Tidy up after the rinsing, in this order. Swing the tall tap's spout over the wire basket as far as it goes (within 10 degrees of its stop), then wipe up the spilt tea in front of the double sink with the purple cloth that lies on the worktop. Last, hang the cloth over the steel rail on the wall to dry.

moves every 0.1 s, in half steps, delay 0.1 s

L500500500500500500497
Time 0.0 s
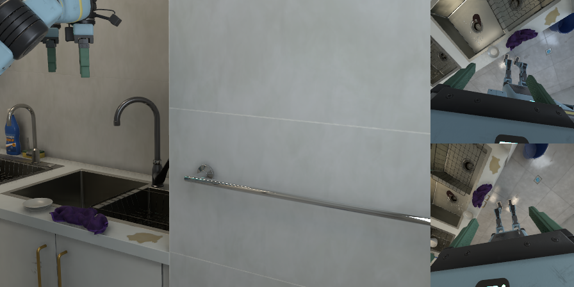C511 R413521582500600499528499404110e398492512 L372524651499600500528500404110e306490685

L508504511501500498500
L519512528503498495495
L534520551503494490500
L546526571504492489495
L552530581505492487500
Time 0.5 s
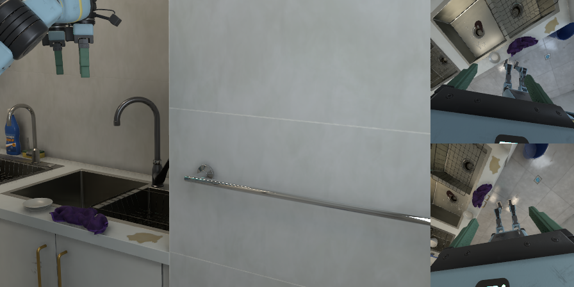C511 R413521582500600499528499404110e398492512 L377527659504600502531500405097e307492687

L555532583506494485495
L555530583507494483500
L554530584507492483495
L554530584507492483500
L556532585506492485495
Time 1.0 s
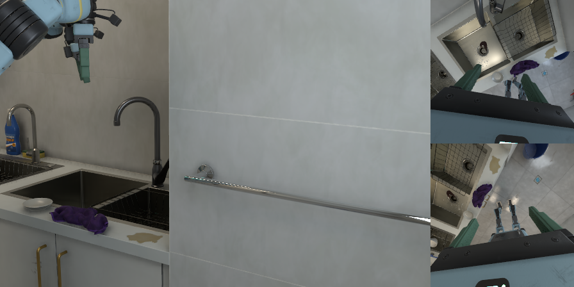C511 R413521582500600499528499404110e398492512 L392536682517598508537501407087e309500694

L557532584506492485500
L555530583507492483495
L552534579507492483500
L551540574505494487496
L547548560503496490500
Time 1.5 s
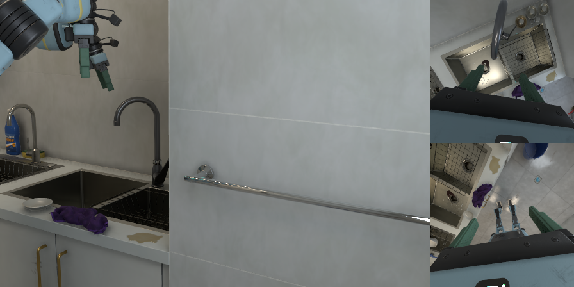C511 R413521582500600499528499404110e398492512 L406545704530594515544500410073e313506697

L540552540504496493496
L531560526
L527562517501500498497
L523560513
L520550509
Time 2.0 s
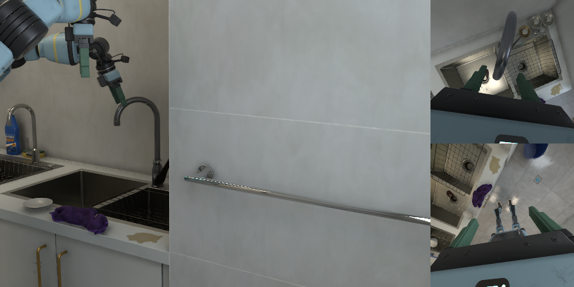C511 R413521582500600499528499404110e398492512 L415560713533593517545500411066e319511699

L513532505
hold
hold
hold
L499500502500500500460
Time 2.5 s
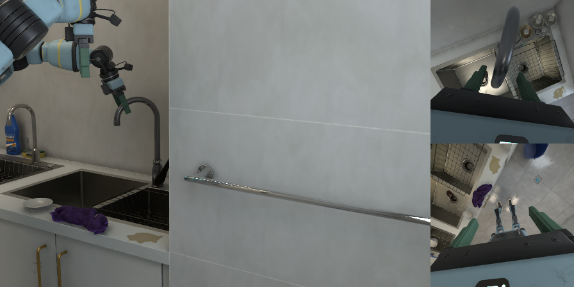C511 R413521582500600499528499404110e398492512 L417566714533593517545500411066e322513700

L497500505500502500460
L497500505498502499460
L506500489496492495471
L518500471492482493500
L529500459489474494500e526492489
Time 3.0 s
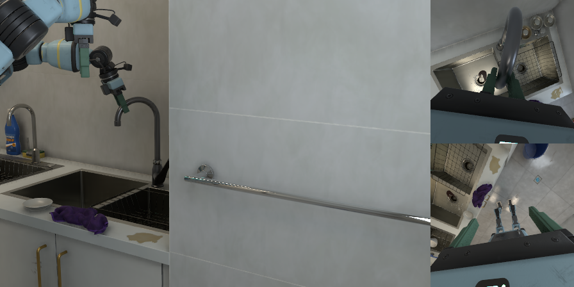C511 R413521583500600499528499404110e398492512 L418566713534592516548497413024e322513700

L537500454489470492500
L545500456488468489500
L546500461488468489500
L551500466491468488500
L553500470492468486500
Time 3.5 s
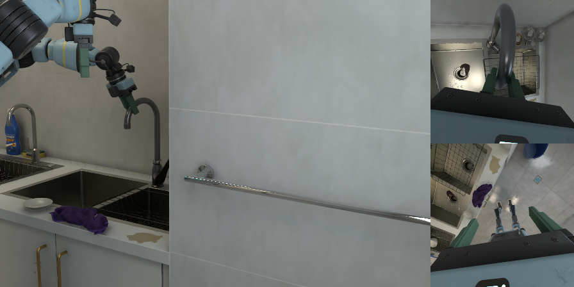C511 R413521582500600499528499404110e398492512 L428566702537591518571484431024e330509696

L557500474493468487500e545496477
L558500482494470485500e545510484
L560498487494470485500e545522488
L558498493497470485500e548526488
L560498499499468486500e549530486
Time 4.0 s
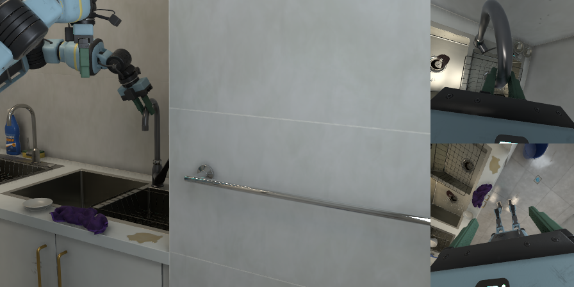C511 R413521582500600499528499404110e398492512 L443566697543587525585471456025e342510690

L560498503500470484500e550530484
L551498507501476487500e542528486
L539500508501482489500e534526489
L531500510502484492500e529522489
L526500510501486494500e525520488
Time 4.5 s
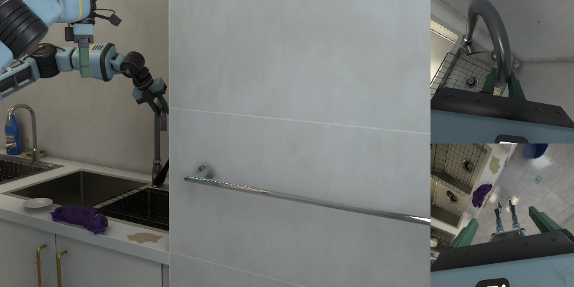C511 R413521582500600499528499404110e398492512 L456565698545582537589461478025e354517686

L526498507501492494507
hold
hold
hold
hold
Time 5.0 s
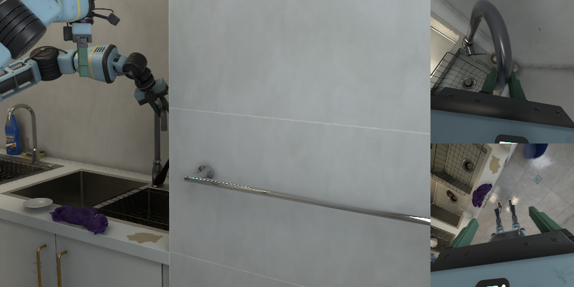C511 R412520582501600499528499404110e398492512 L457565700543581540590460484027e357519685

hold
R506524506503496499500 L522496498500504496529
R503548511505490496493 L521494495500504496537
R501572514508486490500 L506482489
R494584519509484487496e521522478 L481468480502502501530
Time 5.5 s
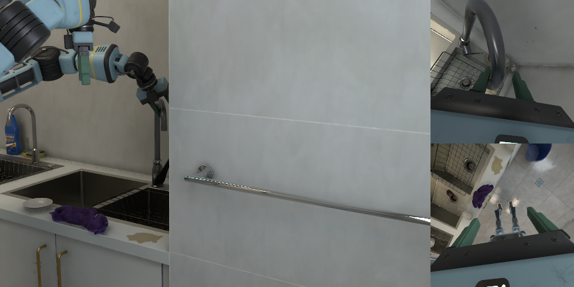C511 R413527584503600502532501405103e400494510 L459565699545580540589459482054e358519684

R487590523509480487500e521524482 L463446475
R488596526511480488495e521526486 L456438469500502500515
R493598526511480488500e524530490 L449446463500506500500
R492598523511480488496e523532495 L439452457500512500514
R489596524512480486500e522532501 L427464458500516500500
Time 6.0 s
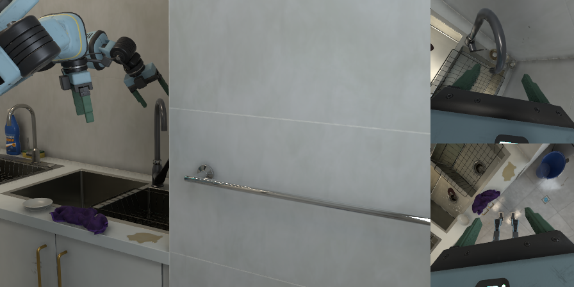C511 R411553590514598513549504413090e406501506 L449551691547580539588459479098e349512686

R488596526512478486496e522534505 L421476461499520502506
R488594526511478488500e521534512 L436482467499518502500
R492596523509480487495e519532515 L457492479499512502500
R492598523510480485500 L479496488
R489596524512480486496
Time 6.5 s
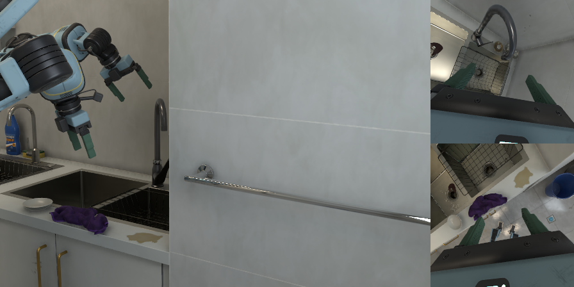C511 R408579597522594526566505425081e412510508 L433545682551580531585459467110e334509694

R489594524511480488500
R489594524511480488495
R489596524511478488500e517552532
R489594524512480486496e517560532 L500500500
R489592524510480485500
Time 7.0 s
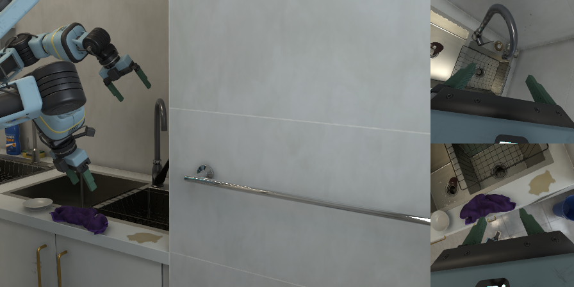C511 R406605603526588540580504440068e417523516 L432545682551580531585459467110e333509694

R490584522509482487500
R493566517508486490500
R494548511506490494500
R499522506
R501506503501498498497
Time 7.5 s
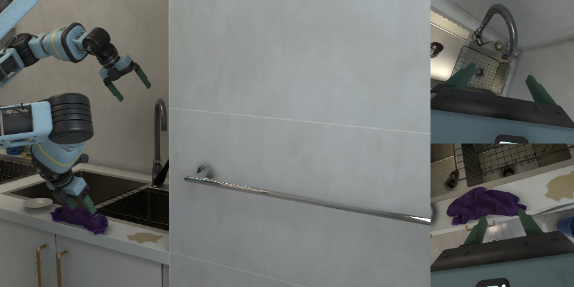C511 R403623608528582550587500451068e420540522 L432545682551580531585459467110e333509694

R500500500500500500497
hold
hold
hold
R507514508
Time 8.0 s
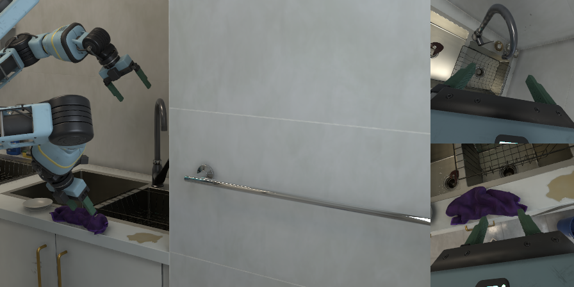C511 R403624608528582550587500451065e421541522 L432545682551580531585459467110e333509694

R514528517
R515540522
R517544523
R515542522
R512536520
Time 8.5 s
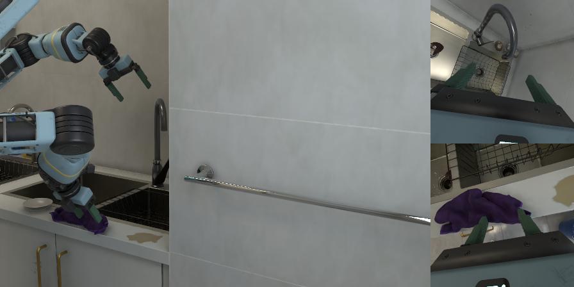C511 R407632613528582550587500451065e420547525 L432545682551580531585459467110e333509694

R510532519
R509526516
R504516509
R502512501500500500490
R502512501499500502490
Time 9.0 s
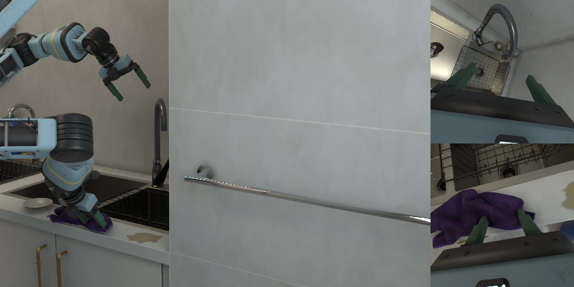C511 R409637617529582550587499451063e419552529 L432545682551580531585459467110e333509694

R500512500499500502492
hold
hold
hold
R498512499500500504490
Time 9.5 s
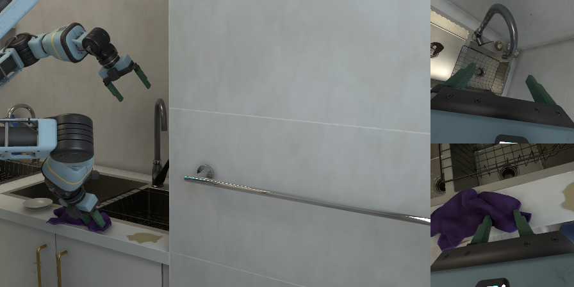C511 R410637617530581550587499451049e419553529 L432545682551580531585459467110e334509694

R498512499500500504490
R496512498498500504490
R496512498498498504490
R496512498499498502490
R496512498499500502490
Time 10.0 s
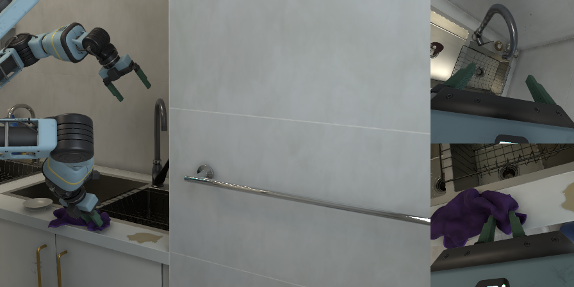C511 R410637617529581550587499451023e419552529 L432545682551580531585459467110e333509694

R496512498498500504490
hold
R498512499498500504492
R496512498498500504492
R496512498499500502493
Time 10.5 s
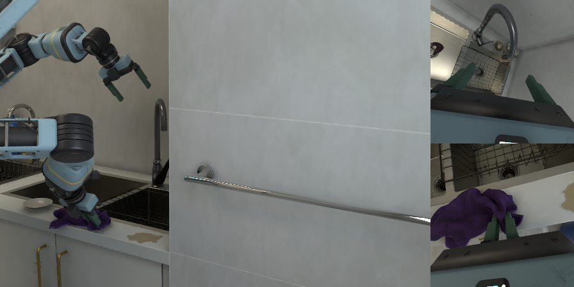C511 R410637617529581550587499451014e419552529 L432545682551580531585459467110e333509694

R498512499499500502493
R496512498500500504493
Re498500504
hold
hold
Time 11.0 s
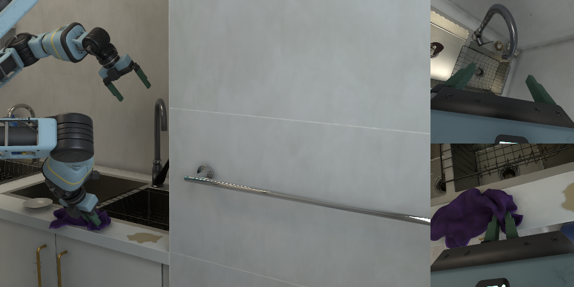C511 R410637617529581551587499451014e419552529 L432545682551580531585459467110e333509694

hold
hold
R519512490498506504500
R543512480498514504500
R570512468497522501500
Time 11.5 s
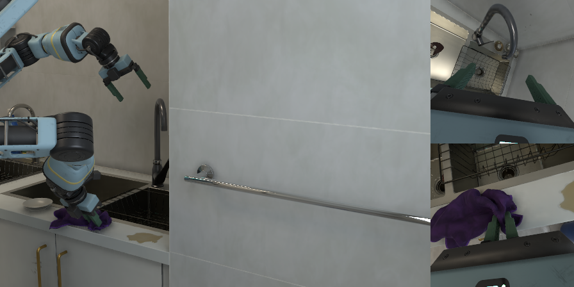C511 R412637616530581550586500449013e419552529 L432545682551580531585459467110e333509694

R581510460497526501500
R588510457499528502500
R587510459499528502500
R578510463497528501500
R570510463497528501500
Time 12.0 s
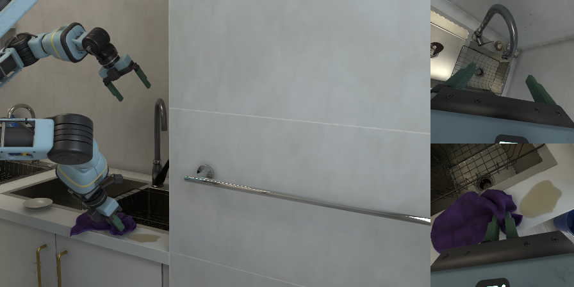C511 R432637607540581543573500432013e421551520 L432545682551580531585459467110e333509694

R562510466499530502500
R560510465499530502500
R560510465497530501500
R559510464497530501500
R559510464499530502500
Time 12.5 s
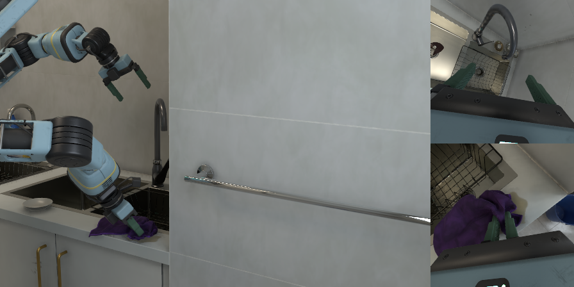C511 R447637600548582531554500416013e422552517 L432545682551580531585459467110e333509694

R559510464500528500500e500504496
R556510465500526500500
R556510465497524501500
R552510463497524501500
R544510461499522502500
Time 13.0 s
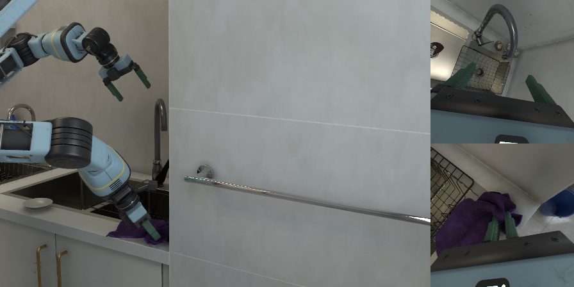C511 R461637592554582520535500406013e422552515 L432545682551580531585459467110e333509694

R518510460500514500500
R489510462
R461510483499504502500
R443510508498504504500
R434510525
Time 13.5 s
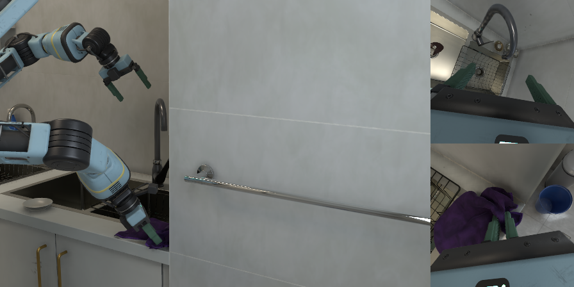C511 R461637586556581516527500404013e422552511 L432545682551580531585459467110e333509694

R432510533
R432510533
R432508533
R441508529
R452508526e495504529
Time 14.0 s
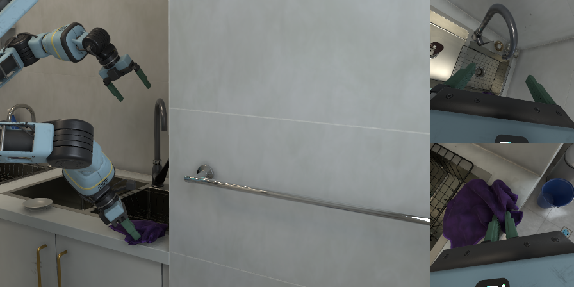C511 R444637594556581515527500404013e422554518 L432545682551580531585459467110e333509694

R469508515e497500519
hold
hold
hold
hold
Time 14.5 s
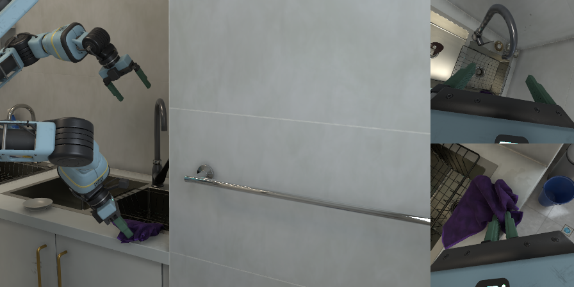C511 R440637596556581515527500404013e421553522 L432545682551580531585459467110e333509694

hold
hold
R499484497505504503500
R503458495511506504500
R512426491516510504500
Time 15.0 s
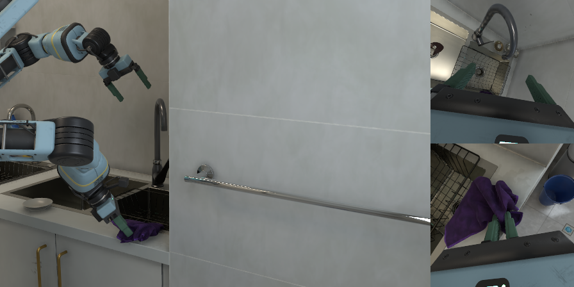C511 R440635596556581517525502403013e421553522 L432545682551580531585459467110e333509694

R515404490519512503500
R516394488521514503500
R515396485521514503500
R517394482521514503500 L500502500
R518396476521512503500e491448438
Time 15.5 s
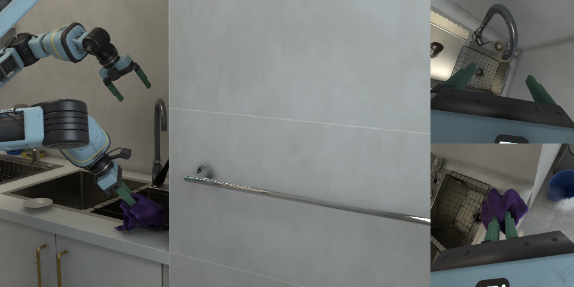C511 R444609592556579525515520403013e422541508 L432545682551580531585459467110e333509694

R518398467521512503500
R519402458520512504500
R518406451520512504500
R519412444520512502500
R519414440520512502500
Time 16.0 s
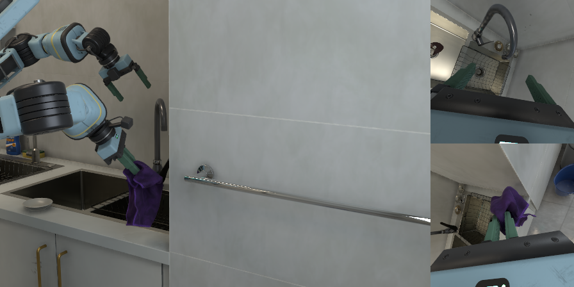C511 R448582582557575533504538408012e418530489 L432545682551580531585459467110e333509694

R518414439519512503500e465476422
R519414437519512503500
R520414438519510503500
R523416437519510503500
R527416438520512502500
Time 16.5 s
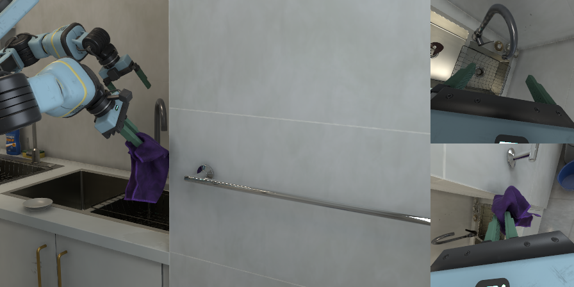C511 R453559565558570540494553416012e409525468 L432545682551580531585459467110e333509694

R536422438520514502500
R546426436520512502500
R560436437520512502500e475502466
R572444439521514503500
R583456445521512503500
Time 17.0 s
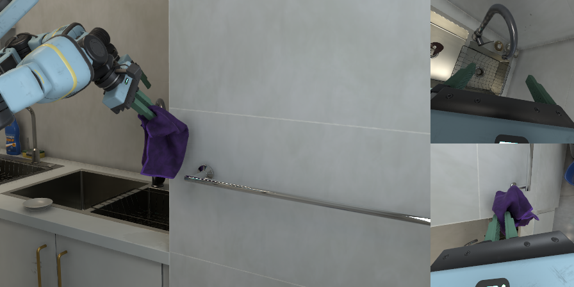C511 R465539548562564546484567428012e401526456 L432545682551580531585459467110e333509694

R589468451519512503500
R592472453517512502500
R596478454518512501500
R598480458518512501500
R597482464516510500500
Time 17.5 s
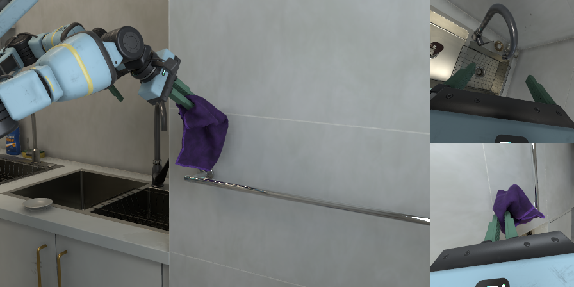C511 R490530535565558550476578442012e402528457 L432545682551580531585459467110e333508694

R589490483512508500500
R581496499509506500500e530494553
R576500512
R572500519
R561504522
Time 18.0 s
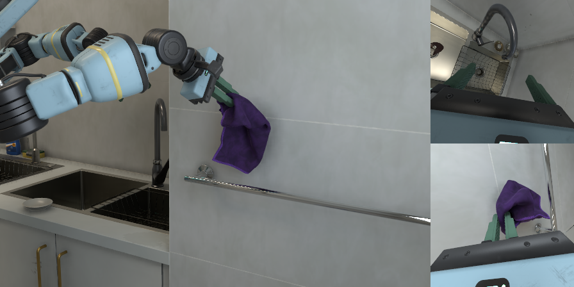C511 R513528533567554552473582449012e411528470 L432545682551580531585459467110e333508694

R547504519
R526502510
hold
hold
hold
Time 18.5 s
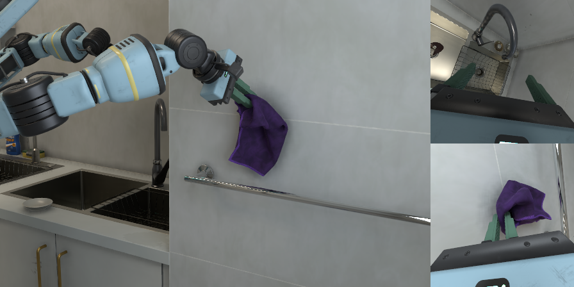C511 R521529536567554551473582449012e416527484 L432545682551580531585459467110e333508694

hold
hold
R500500500502502501500
hold
hold
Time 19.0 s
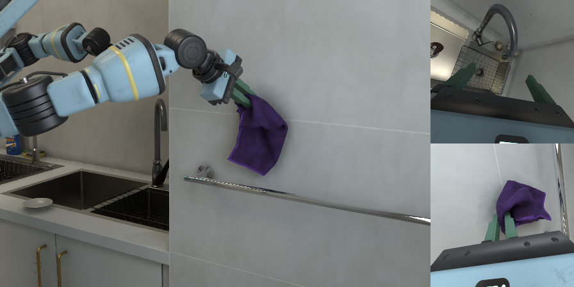C511 R521529536567554551472582450012e416527484 L432545682551580531585459467110e333508694

hold
hold
hold
hold
hold
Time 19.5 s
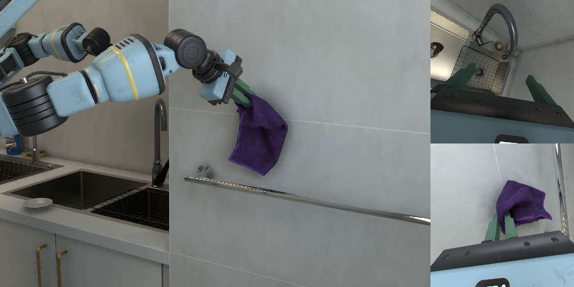C511 R521529536567554551472582450012e416527484 L432545682551580531585459467110e333508694

hold
hold
R500502500
R500520500
R500542500
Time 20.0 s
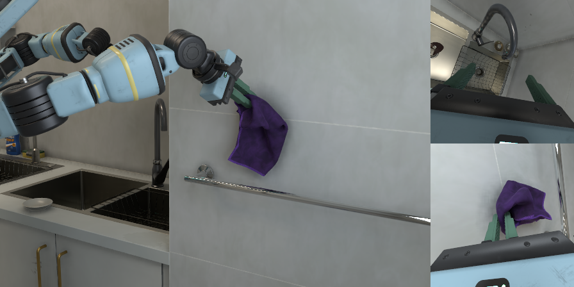C511 R521529536567554551472582450012e416527484 L432545682551580531585459467110e333508694

R500564500
R499574497
R498578499
R500576500
R500578500
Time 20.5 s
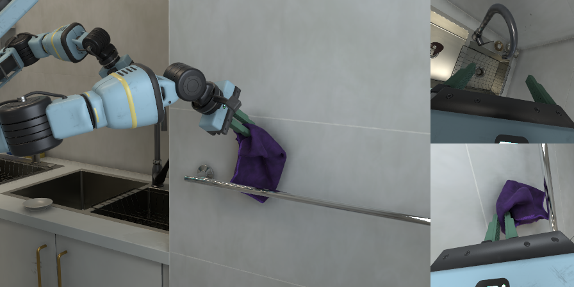C511 R521548535567554551472582450012e416536477 L432545682551580531585459467110e333508694

R499578497
R492570489
R486558479e485522465
R479542463e482512458
R475526454
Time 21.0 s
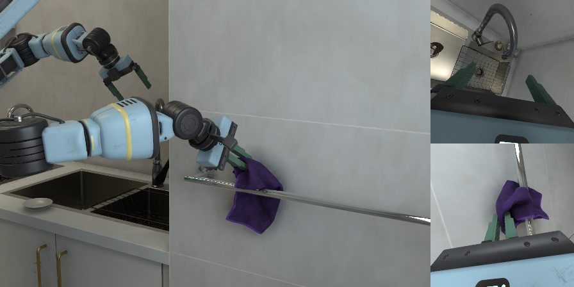C511 R519567532567554551472582450012e414544470 L432545682551580531585459467110e333509694

R477522455
R478540461
R485544473
R490546481
R492546486500500500500
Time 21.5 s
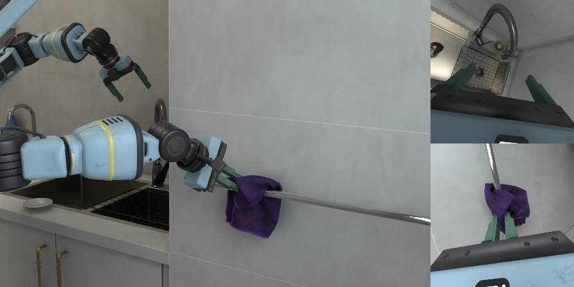C511 R514576523567554551472582450012e408548459 L432545682551580531585459467110e333508694

R494538490
R497524494
hold
hold
R500498500500500500500
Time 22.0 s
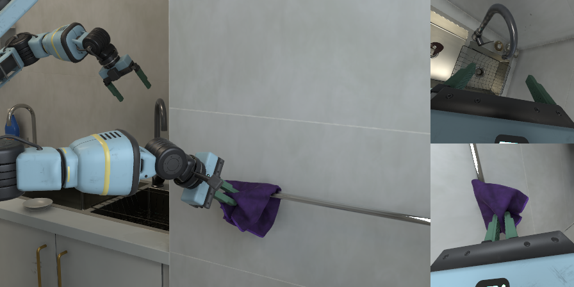C511 R512582520567554551473582450012e406551457 L432545682551580531585459467110e333508694

hold
hold
hold
hold
hold
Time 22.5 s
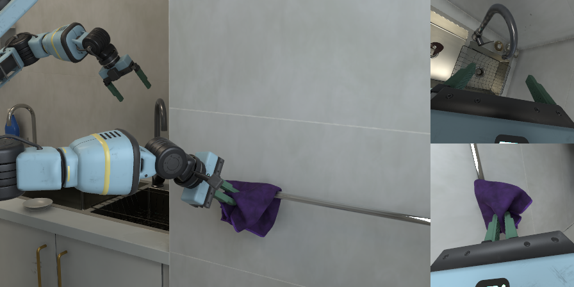C511 R512582520567554551473582449012e406551457 L432545682551580531585459467110e333508694

hold
hold
hold
hold
hold
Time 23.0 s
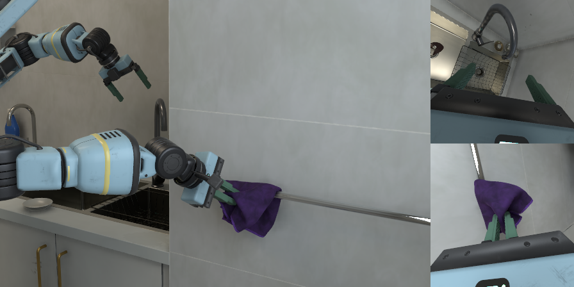C511 R512582520567554551473582449012e407551457 L432545682551580531585459467110e333508694

hold
hold
hold
hold
hold
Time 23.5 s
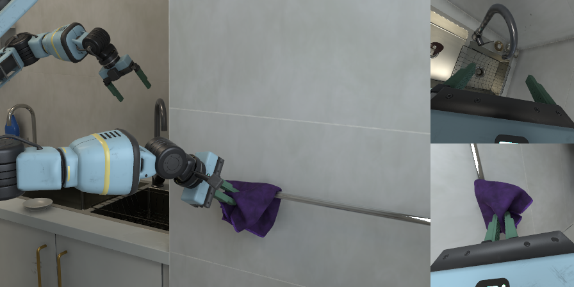C511 R512582520567554551473582449012e407551457 L432545682551580531585459467110e333508694

hold
hold
hold
hold
hold
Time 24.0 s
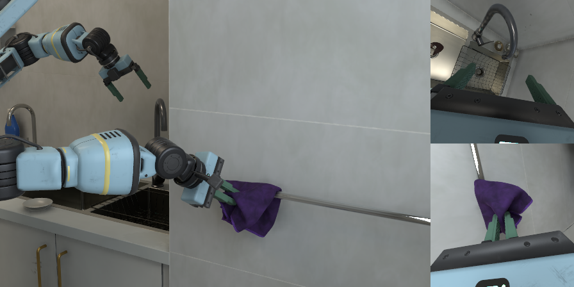C511 R512582520567554551473582449012e407551457 L432545682551580531585459467110e333508694

hold
hold
hold
hold
hold
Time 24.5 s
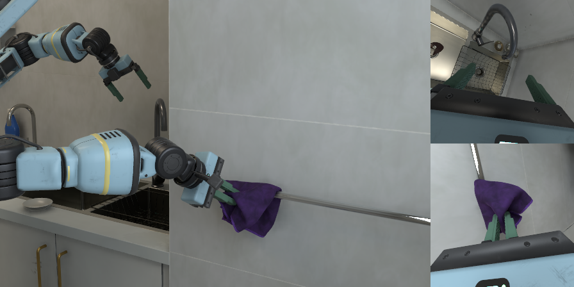C511 R512582520567554551473582449012e407551457 L432545682551580531585459467110e333508694

hold
hold
hold
hold
R500500500502500501530
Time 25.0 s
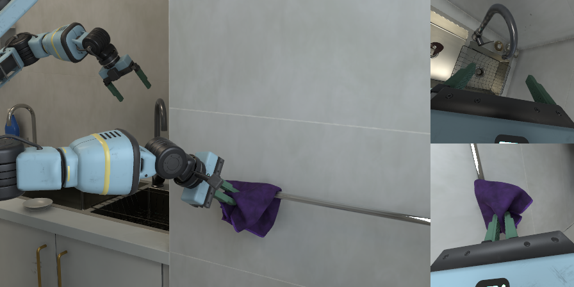C511 R512582520567554551473582449012e407551457 L432545682551580531585459467110e333508694

hold
hold
hold
hold
hold
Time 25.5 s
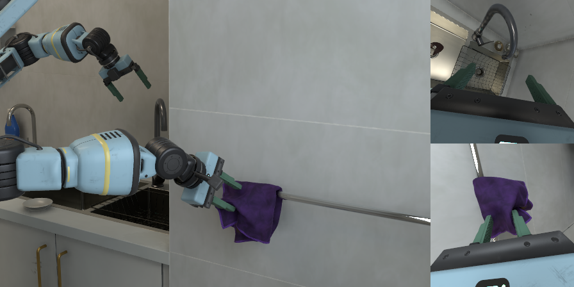C511 R512582520567554551472582450042e407551457 L432545682551580531585459467110e333508694

R497502494500500500505
R488506480
R480510466500500500507
R474512461
R469512456500500500518
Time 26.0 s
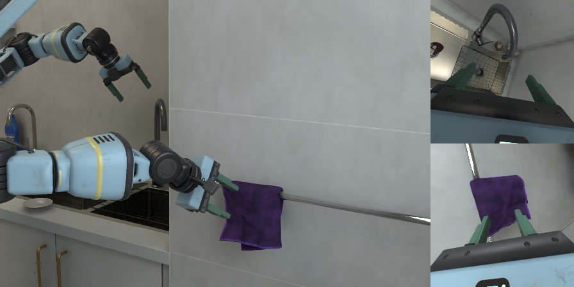C511 R509584515567554551472582450054e404552454 L432545682551580531585459467110e333508694

R465508451
R460502444500500500530
R454496438
R453496440500500500524
R462496449
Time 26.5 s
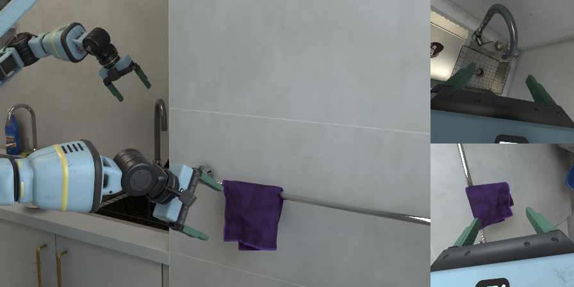C511 R499585501567554551473582450105e393553442 L432545682551580531585459467110e333508694

R474496468
R489498487
hold
hold
hold
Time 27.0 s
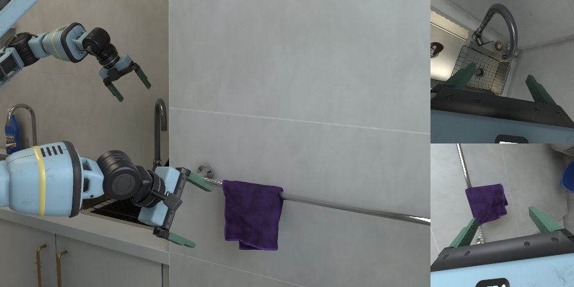C511 R494584495567554551473582450110e386552437 L432545682551580531585459467110e333508694

hold
hold
hold
hold
hold
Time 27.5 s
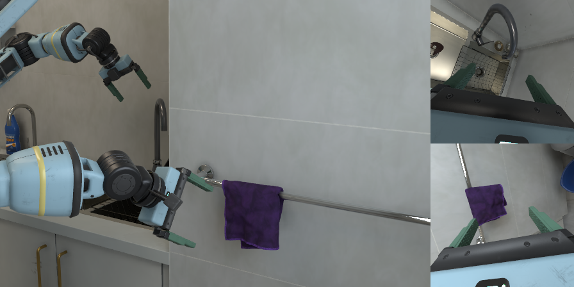C511 R494584495567554551472582450110e386552437 L432545682551580531585459467110e333508694

hold
hold
hold
hold
hold
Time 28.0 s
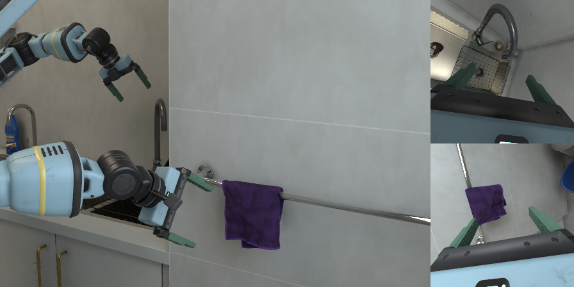C511 R494584495567554551473582450110e386552437 L432545682551580531585459467110e333508694

hold
hold
R501500498
hold
hold
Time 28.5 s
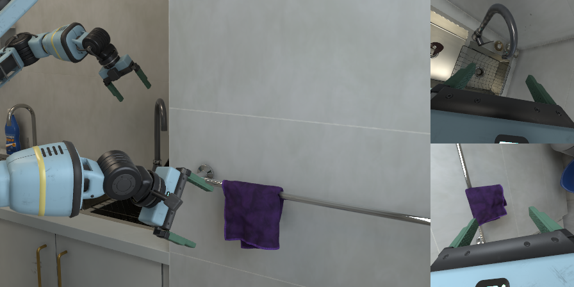C511 R494584495567554551473582450110e386552437 L432545682551580531585459467110e333508694

hold
hold
hold
hold
hold
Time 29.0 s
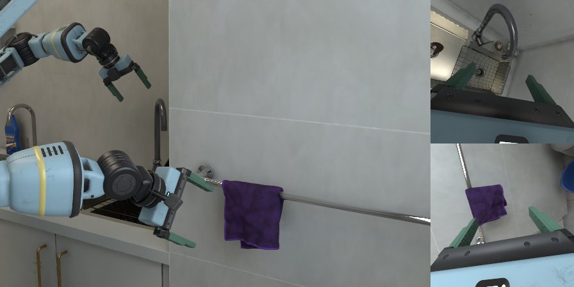C511 R494584495567554551473582450110e386552437 L432545682551580531585459467110e333508694

hold
hold
hold
hold
hold
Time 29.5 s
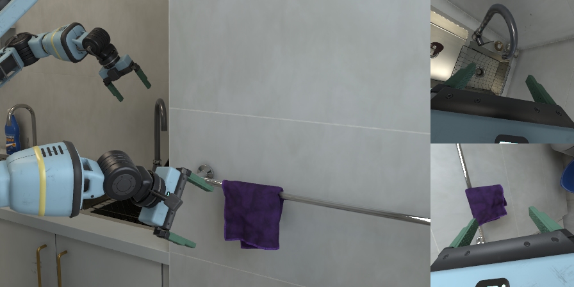C511 R494584495567554551473582450110e386552437 L432545682551580531585459467110e333508694

hold
hold
hold
hold
hold
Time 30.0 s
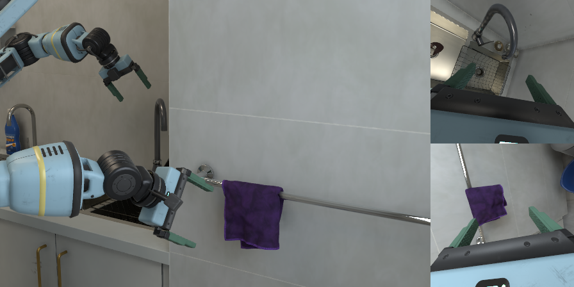C511 R494584495567554551473582450110e386552437 L432545682551580531585459467110e333508694

done
